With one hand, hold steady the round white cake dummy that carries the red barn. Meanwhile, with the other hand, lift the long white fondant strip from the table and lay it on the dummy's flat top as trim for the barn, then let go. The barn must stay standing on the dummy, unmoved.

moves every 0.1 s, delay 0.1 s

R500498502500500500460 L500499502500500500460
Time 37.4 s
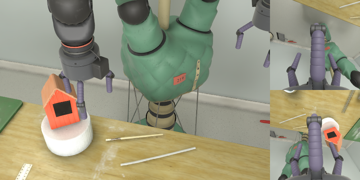C542 R470616371500600500413500450102e470537457 L584613412500600500413500450102e596537498

R495498504500501498460 L497502500500501500460
R488497509501502495460 L491508496500504500460
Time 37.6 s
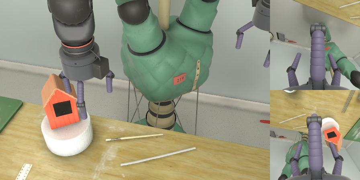C542 R470616371500600500413501450100e470537457 L584613412500600500413500450102e596537498

R476497515502504490460 L482517491500507500500
R465497520503506486460 L473525486500511500460
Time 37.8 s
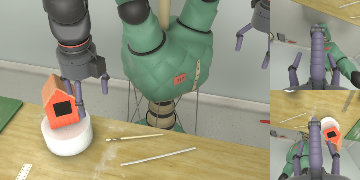C542 R467616373505600501413504452068e469537458 L582615411500600500412500453082e595538496

R454498524504508482460 L466530482500513500460
R448499527505509480460 L460533479499515500470
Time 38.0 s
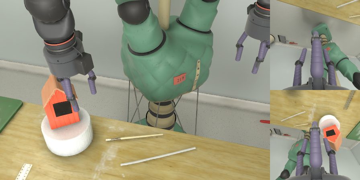C542 R460616376514599503411513456057e466537459 L577620408500600501409500459042e592540492

R446502528506510478460 L457535477499516500500
R446504528506510478466 L455536476499517500500
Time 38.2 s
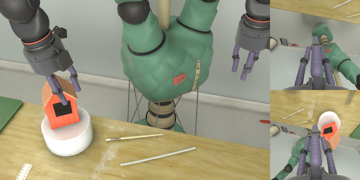C542 R452616380526597505412525461022e463538459 L570626404500600500406500467032e589542487

R448509527506510478500 L455536475499517501500
R450512525505510478500 L455535475499517501500
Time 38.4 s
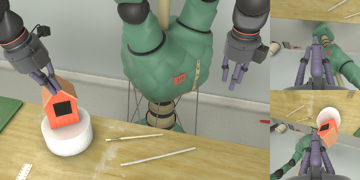C542 R443618384538592506413538467006e459541457 L563632400500600500403500476032e584546482

R453516524505510478500 L455536476499517501500
R456520522505510477500 L456537476499517500500
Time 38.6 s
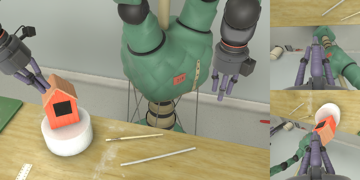C542 R435620388549587506417549473006e453545455 L556638396500600500401500485032e580551476

R461525521506510477500 L457540477500517500500
R466531519506510477500 L459542478500517500500
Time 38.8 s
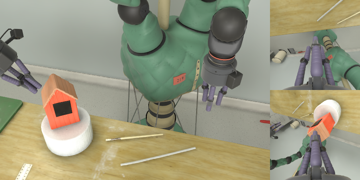C542 R428624391560580506423560479006e447551452 L548644392500600500400500495032e575556471

R473536518506510477500 L461545479500516501500
R480541517506510478500 L464546481499515501500
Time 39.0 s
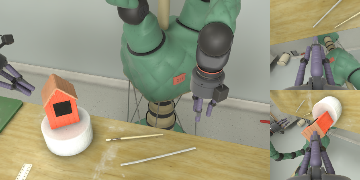C542 R423630394570571504430570485006e440559450 L542651388500600501400500504032e570562466

R487544514505509479500 L468546483499514501500
R494546511505509480500 L472545485499513500500
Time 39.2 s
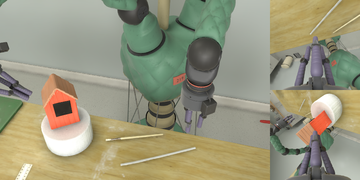C542 R420637396579562503439578491006e434566448 L536659385500600501401500512032e566568462

R500544507504508482500 L477541488499511500500
R504540506504507485500 L482536491499509500500
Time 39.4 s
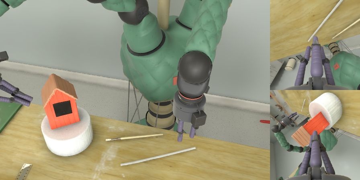C542 R420644397585553500447585496006e430574447 L532666382500600501402500519032e563575459

R505532505503505489500 L487527494499507501500
R506524505502504492500 L491520496499505501500
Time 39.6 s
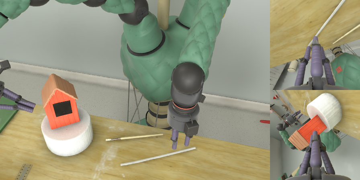C542 R420651398589546498454589500006e427579446 L530672381500600500403500523032e561579457

R505514504501502495500 L495512498
L497506500499502500500
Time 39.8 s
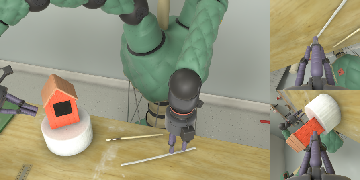C542 R421654398590543497457590501006e426582446 L528675380500600500403500526032e560581456

R501501502
hold
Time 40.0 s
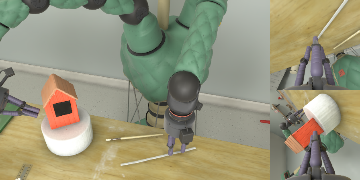C542 R422655398591542497458591501006e426582446 L528675380500600500404500526032e559582456

L500498502500500500500
hold
hold
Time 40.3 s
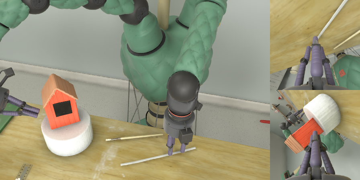C542 R421655398591542497458591501006e426583446 L528675380500600500404500526032e559582456

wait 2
R501497502 L501498502
L501497503
R501497503
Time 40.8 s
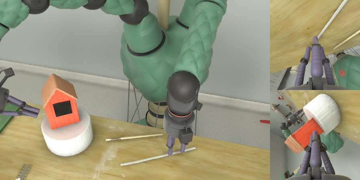C542 R421654398590543497458591501006e426582446 L528675380500600500404500526032e559582456

L501497503
hold
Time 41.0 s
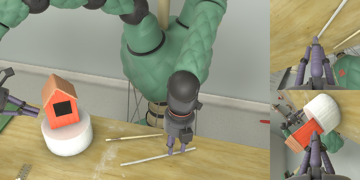C542 R422654398590543497457591501006e426582446 L528675380500600500404500526032e560581456

hold
R501498501
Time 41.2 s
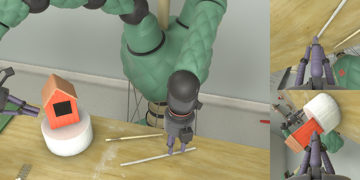C542 R422654399590543497457591501006e426582446 L528675381500600500404500526032e560581457

hold
R504502501
R507508500
R510513499500499500500
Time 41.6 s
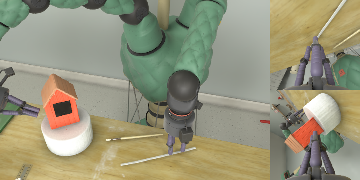C542 R422655398590543497457590501006e426582446 L528675381500600500404500526032e560581457

R511515499500498500500
R509512499
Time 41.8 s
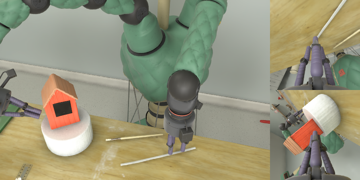C542 R423657398590543498457591501006e427583445 L528675381500600500404500526032e560581457

R505507500
R502503501
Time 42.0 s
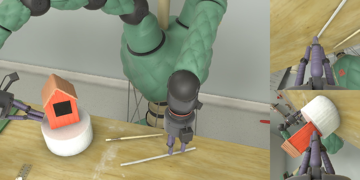C542 R425660398591542499458591501006e427584445 L528675381500600500404500526032e560581457

R501501502
R501501502
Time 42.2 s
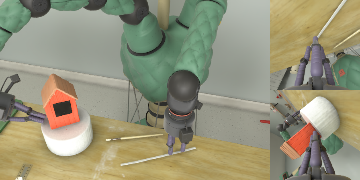C542 R425660398591542499458591501006e427585444 L528675381500600500404500526032e560581457

R501501502
hold
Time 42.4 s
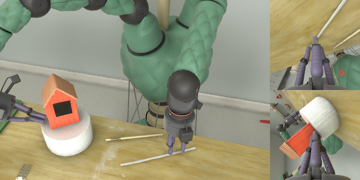C542 R425661398591543499457591501006e427585444 L528675381500600500404500526032e560581457

hold
L501506500500499500500
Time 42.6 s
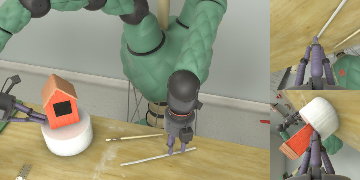C542 R425661398591542499458591501006e426585444 L528675381500600500404500526032e560581457

L500513498500498500500
R500500502 L501518498
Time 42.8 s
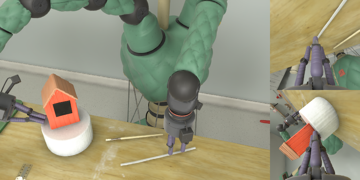C542 R425661398591542499458591501005e426585444 L528676380500600500403500526032e559583456

L500516500500499500474
L501510501
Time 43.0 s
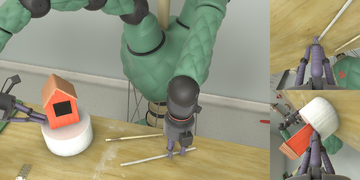C542 R425661398591542499458591501005e426585444 L528680380500600500403500525032e559585455

hold
R500500501500500500500
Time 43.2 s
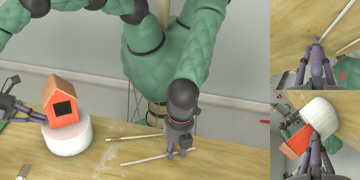C542 R425661398591542499458591500005e426585444 L528680380500600500403500525031e559585455

hold
R501500501
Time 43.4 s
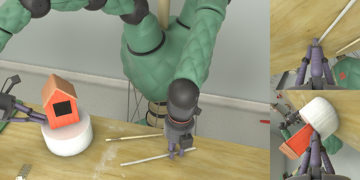C542 R425661398591542499458591501005e426585444 L528681380500600500403500525007e559586455

hold
hold
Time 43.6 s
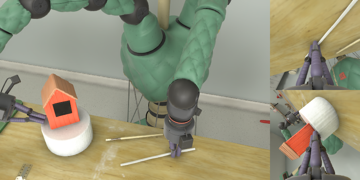C542 R425661398591542499458591501005e426585444 L528681379500600500403500525006e559586455

L500499502500500500497
L499491502
L498480502499500500504
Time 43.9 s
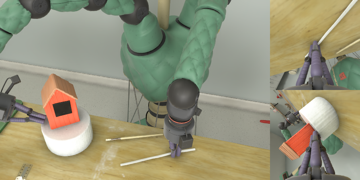C542 R425661398591542499458591501005e426585444 L528680379500600500403500525006e559586455

L497463501499501501500
L495448500497501502500
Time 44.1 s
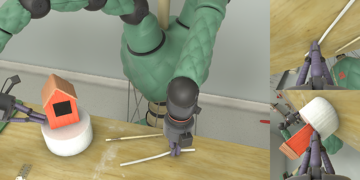C542 R425661398591542499458591501005e426585444 L528676380500600499403500525004e559583456

L491436499494504504507
L486429498490507507500
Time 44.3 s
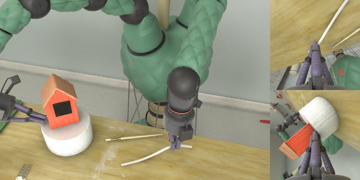C542 R425661398591542499458591501005e426585444 L527667379498600497403499526005e560578458

L482425496487509509500
R500499502 L477425495486510510500
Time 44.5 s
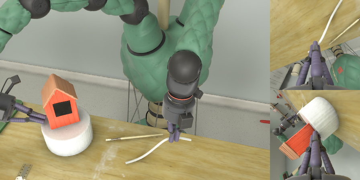C542 R425661398591542499458591501005e426585444 L524656378493599490405497531005e561570462

L471427494486511509500
R500500502 L464431493487511509500
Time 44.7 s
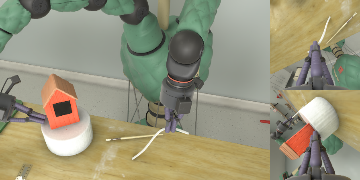C542 R425661398591542499458591501005e426585444 L520644377487598483407494536005e561564466

L453438493489511508500
L444447493491511507500
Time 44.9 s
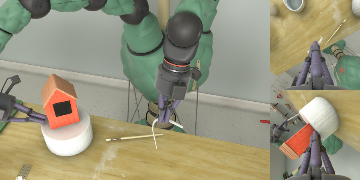C542 R425661398591542499458591500005e426585444 L513634376482596478410493542005e560560469

L435458494492511506500
L430468496492511506500
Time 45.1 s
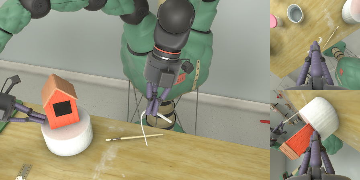C542 R425661398591542499458591500005e426585444 L503626374477594475413492548004e555561469

R501500501 L426478500492512506500
L424484505493512506500
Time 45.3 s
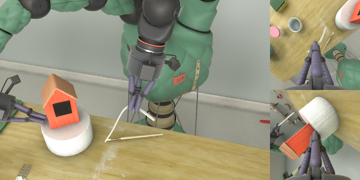C542 R425661398591542499458591501005e426585444 L492622374473592473416491554004e549564468

L424489509493512506500
L424492513493512506500
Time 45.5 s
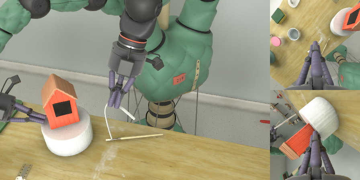C542 R425661398591542499458591501005e426585444 L479620375468591472420491560004e543567468

R501499501 L428494516493511505500
L432496519493511505500
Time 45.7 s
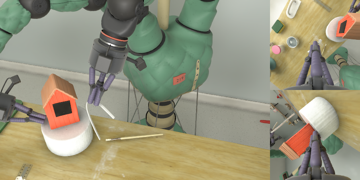C542 R425661398591542499458591501005e426585444 L467619377464588470425491565004e537571469

L440498520493510505500
L447497520493509505500
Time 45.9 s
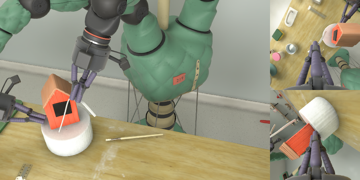C542 R425661398591542499458591501005e426585444 L457619379460587469429492570004e532573470

L455497518494507504500
L462498516494506503500
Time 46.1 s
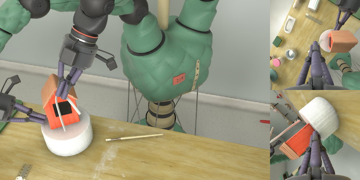C542 R425661398591542499458591501005e426585444 L449619382457584468432493573004e529574472

R501500502 L469499515495504503500
L476498512496503503500
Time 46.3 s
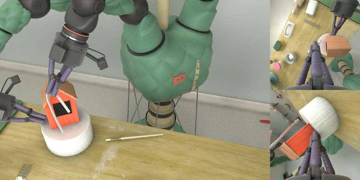C542 R425661398591542499458591501005e426585444 L443619384455583467434494575004e526575473

L483497511497503502500
L489498508498502501500
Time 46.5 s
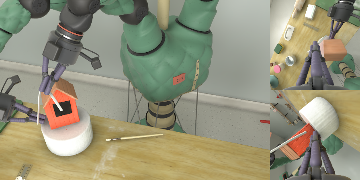C542 R425661398591542499458591501005e426585444 L440619386453582466435495576004e525575474

L494499506
hold
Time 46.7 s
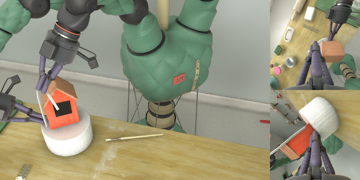C542 R425661398591542499458591501005e426585444 L438619386453581466436495577004e524575474

hold
hold
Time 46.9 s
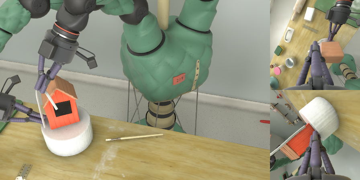C542 R425661398591542499458591501005e426585444 L438619386453581466436495577004e524575474

hold
hold
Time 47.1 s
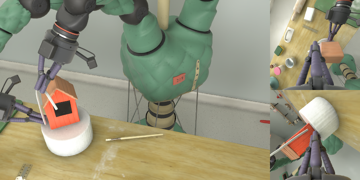C542 R425661398591542499458591501005e426585444 L438619386453581466436495577004e524575474

hold
hold
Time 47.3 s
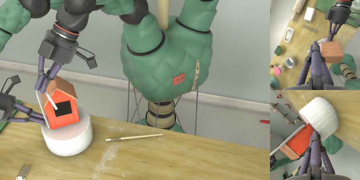C542 R425661398591542499458591501005e426585444 L438619387453581466436495577004e524575474

hold
hold
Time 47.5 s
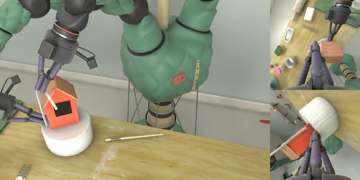C542 R425661398591542499458591501005e426585444 L438619387453581466436495577004e524575474

hold
hold
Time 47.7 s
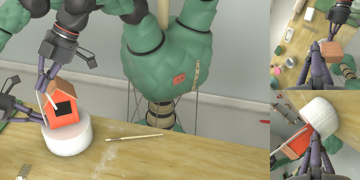C542 R425661398591542499458591501005e426585444 L438619387453581466436495577004e524575474

hold
L499499503
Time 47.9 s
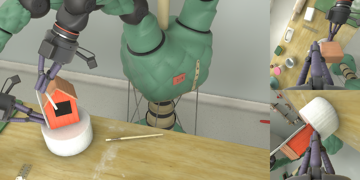C542 R425661398591542499458591501005e426585444 L438619386453581466436495577004e524575474

L497501504500499501500
L495504504501497502500
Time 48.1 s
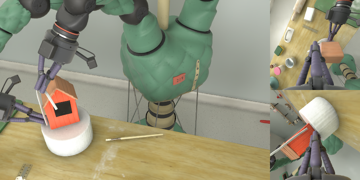C542 R425661398591542499458591501005e426585444 L438619387453581466436495577004e524575474

L495507503502496502500
L500509502502495502500
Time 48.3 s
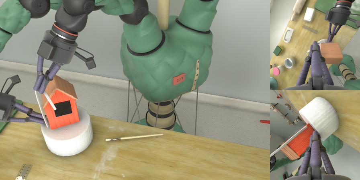C542 R425661398591542499458591501005e426585444 L436620387452581465435494575004e523576475

L506511501504494503500
L517511500507489505500
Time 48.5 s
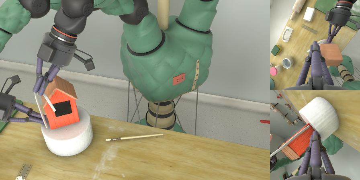C542 R425661398591542499458591501005e426585444 L437622387452581465432492573004e523576475

L527510499512484508500
L535512502515480510500
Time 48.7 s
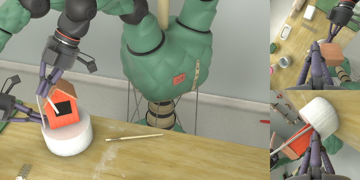C542 R425661398591542499458591501005e426585444 L440624386452581466428486567004e526573474

L540515507517479510500
L542519512517479510500
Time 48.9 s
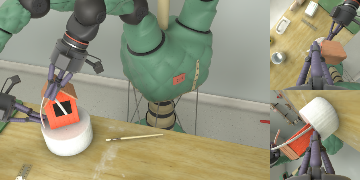C542 R425661398591542499458591501005e426585444 L446627387451581468421475557004e531569475

L542522516517480509500
L539527519517481509500
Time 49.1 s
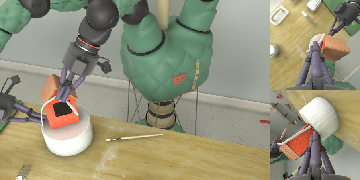C542 R425661398591542499458591501005e426585444 L453630389450581469417466545004e536564476

L536531521517481509500
L532536522518481509500
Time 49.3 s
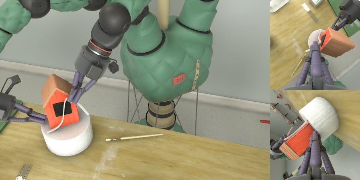C542 R425661398591542499458591501005e426585444 L458635392449581472415458532004e541561476

L528538521519480509500
L523540520520480509500e513501493
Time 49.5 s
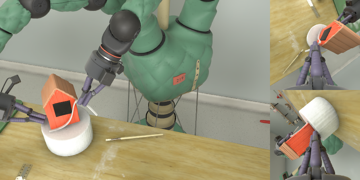C542 R425661398591542499458591501005e426585444 L463641395448581475415451518004e544560476

L518538518520479509500
L511531516521477508500
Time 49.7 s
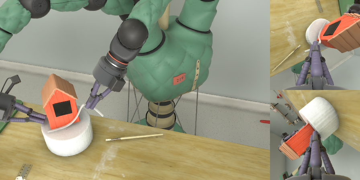C542 R425661398591542499458591501005e426585444 L466648398446581478416445503004e546560475

L505522512521475508500
L500513509522473508500
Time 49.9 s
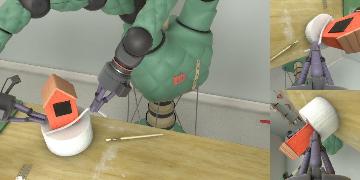C542 R425661398591542499458591501005e426585444 L468653400446581480420443485004e547561474

L496507506521472508500
L494503504521472507500
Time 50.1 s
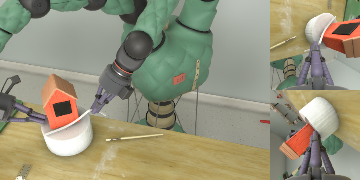C542 R425661398591542499458591501005e426585444 L467654400445581481426442466004e547562474

L493502503521472507500
L493501502521472507500
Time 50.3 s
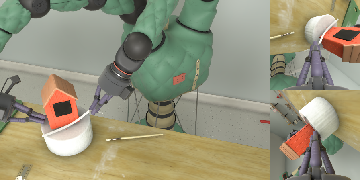C542 R425661398591542499458591501005e426585444 L466655401445581482435444448004e546562473

L493500502521471507500
L493500502521471507500
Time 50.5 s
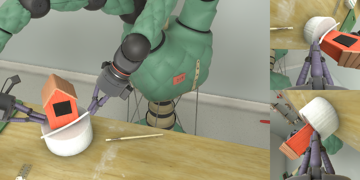C542 R425661398591542499458591501005e426585444 L465655401444581483446449433004e545563473

L494500502521471506500
L495500502521471506500
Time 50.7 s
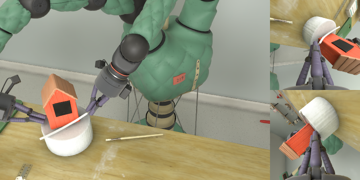C542 R425661398591542499458591501005e426585444 L464656401444581484460456419004e544563473

L496499502520471506500
L496500502520471506500
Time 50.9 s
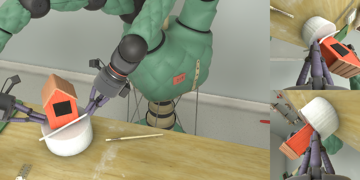C542 R425661398591542499458591501005e426585444 L463656401444581484475465410004e544564473

L496500503520471506500
L496500502520471506500
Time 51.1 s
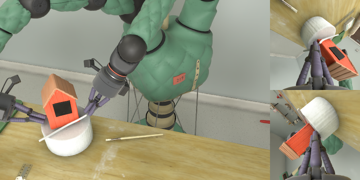C542 R425661398591542499458591501005e426585444 L462656401444581484491475404004e543564472

L496500502520470506500
L496501502520470506500
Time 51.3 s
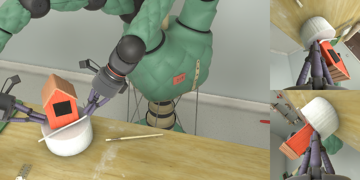C542 R425661398591542499458591501005e426585444 L462656401444581484508486401004e543564472

L496502503520470506500
L496504503521471506500
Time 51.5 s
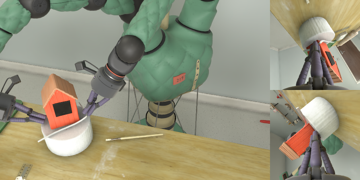C542 R425661398591542499458591501005e426585444 L461657401444581484524497403004e542564472

L497505503520471506500
L497506502518474506500
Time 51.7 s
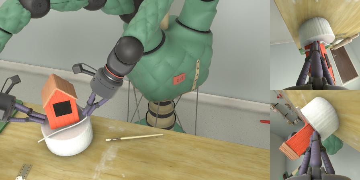C542 R425661398591542499458591501005e426585444 L460658402444581484539509409004e542565472

L498505502514479505500
L499504502509486503500
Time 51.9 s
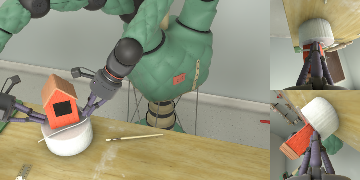C542 R425661398591542499458591501005e426585444 L460659402444581484551519416004e541566472

hold
hold
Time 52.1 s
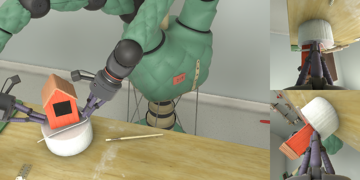C542 R425661398591542499458591501005e426585444 L460660402444581484555523420004e541566472

hold
hold
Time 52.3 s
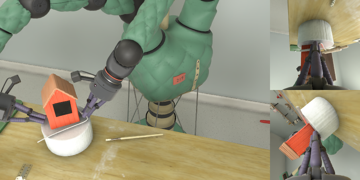C542 R425661398591542499458591501005e426585444 L460660402444581484556523420004e541566472

hold
hold
L500498501
L500498500
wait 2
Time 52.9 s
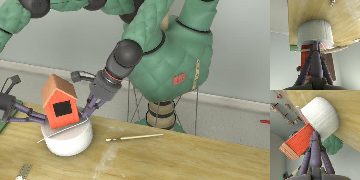C542 R425661398591542499458591501005e426585444 L459660402444581484556523420004e541566471

L500498501
hold
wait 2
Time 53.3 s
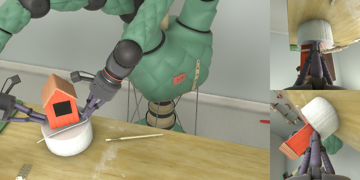C542 R425661398591542499458591501005e426585444 L459660401444581484556523420004e541566471

L504498504
L507498505
L507498505
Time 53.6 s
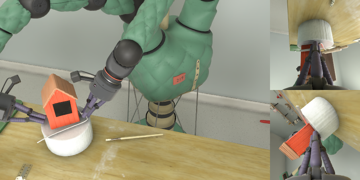C542 R425661398591542499458591501005e426585444 L460659402444581484556523420004e541565472

L505499504501500500500
L502499503
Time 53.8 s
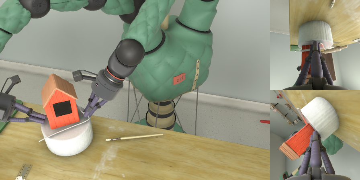C542 R425661398591542499458591501005e426585444 L461660402444581484556523420004e542565472

hold
hold
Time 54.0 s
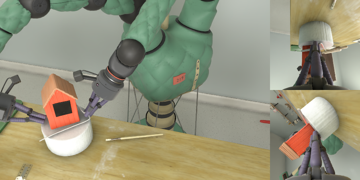C542 R425661398591542499458591501005e426585444 L461660403444581484556523420004e542565472

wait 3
L500498501499500500510
hold
hold
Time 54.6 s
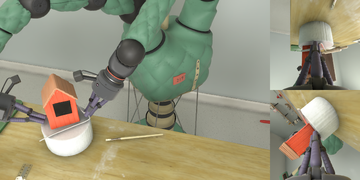C542 R425661398591542499458591501005e426585444 L461660402444581484556523420004e542565472

hold
hold
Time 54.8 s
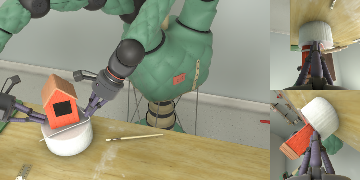C542 R425661398591542499458591501005e426585444 L461660402444581484556523420010e542565472

hold
L501497502
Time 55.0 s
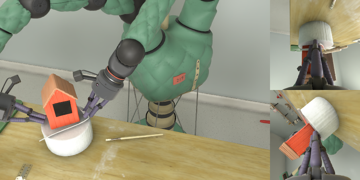C542 R425661398591542499458591501005e426585444 L461660402444581484556523420014e542565472

L502494502
L504487502
L508477503
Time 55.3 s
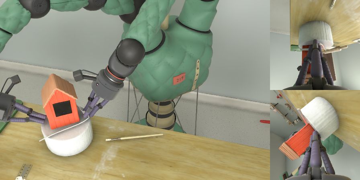C542 R425661398591542499458591501005e426585444 L461659403444581484556523420014e543564472

R501498501 L512469504
R501494501 L517465506
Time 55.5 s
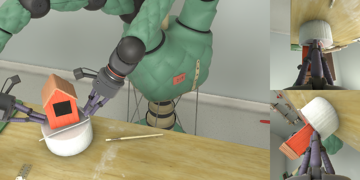C542 R425661398591542499458591501005e426585444 L462656403444581484556523420014e544561474

R499488501 L522463507500500500540
R495480502 L526460508501500500540
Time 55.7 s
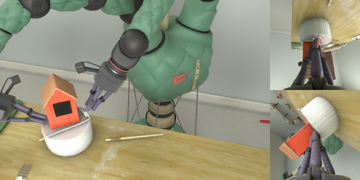C542 R425661398591542499458591501006e427584444 L465650403444581484556523420014e547557476

R491478502 L529457509501500500540
R488482501 L530456510500500500540
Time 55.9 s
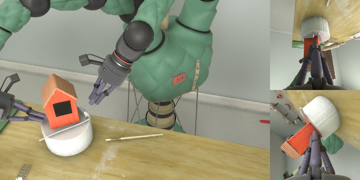C542 R424658398591542499458591501006e427583445 L469644404444581484556523420014e551553478

R485489500500500500540 L528460510500500500540
R482493499500500500540 L523467508500500500540
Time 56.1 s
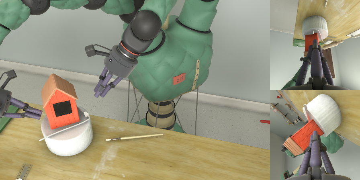C542 R422655398591542499458591501006e426584445 L474637406444581484556523420024e555548482

R480495499500500500540 L516476506500500500540
R480495499499500500540 L509486503500500500540
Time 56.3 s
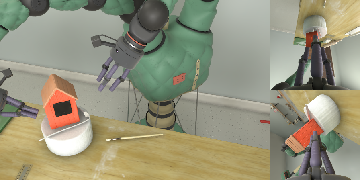C542 R419654397591542499458591501007e425586445 L478632407443581484556523421054e558546484

R482495500499500500540 L504493503500500500540
R485495500500500500540 L502497502500500500540
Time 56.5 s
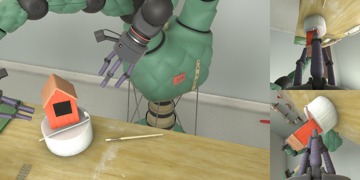C542 R416654397591542499458591500037e424589445 L479630407443581484556523421069e559545484

R490496501500500500540 L501498502500500500525
R495497501500500500535
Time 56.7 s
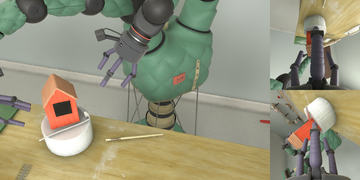C542 R413653397591542499458591501073e423591445 L479630407443581484556523421102e559545484

hold
hold
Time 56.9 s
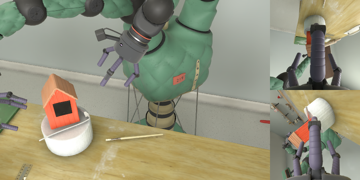C542 R412653397591542499458591501102e423591445 L479630407443581484556523421102e559545484

hold
hold
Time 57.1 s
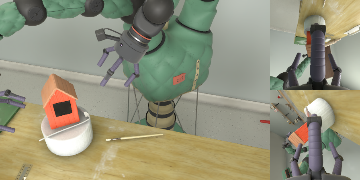C542 R412653397591542499458591501102e423591445 L479630407444581484556523421102e559545484

hold
hold
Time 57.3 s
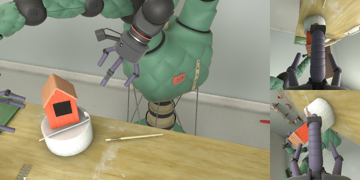C542 R412653396591542499458591500102e423591445 L479630407444581484556523421102e559545484

hold
hold
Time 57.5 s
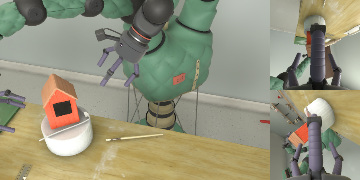C542 R412653396591542499458591500102e423591445 L479630407444581484556523421102e559545484

hold
hold
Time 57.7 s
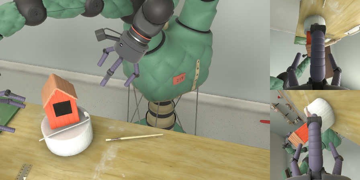C542 R412653396591542499458591500102e423591445 L479630407444581484556523421102e559545484

done
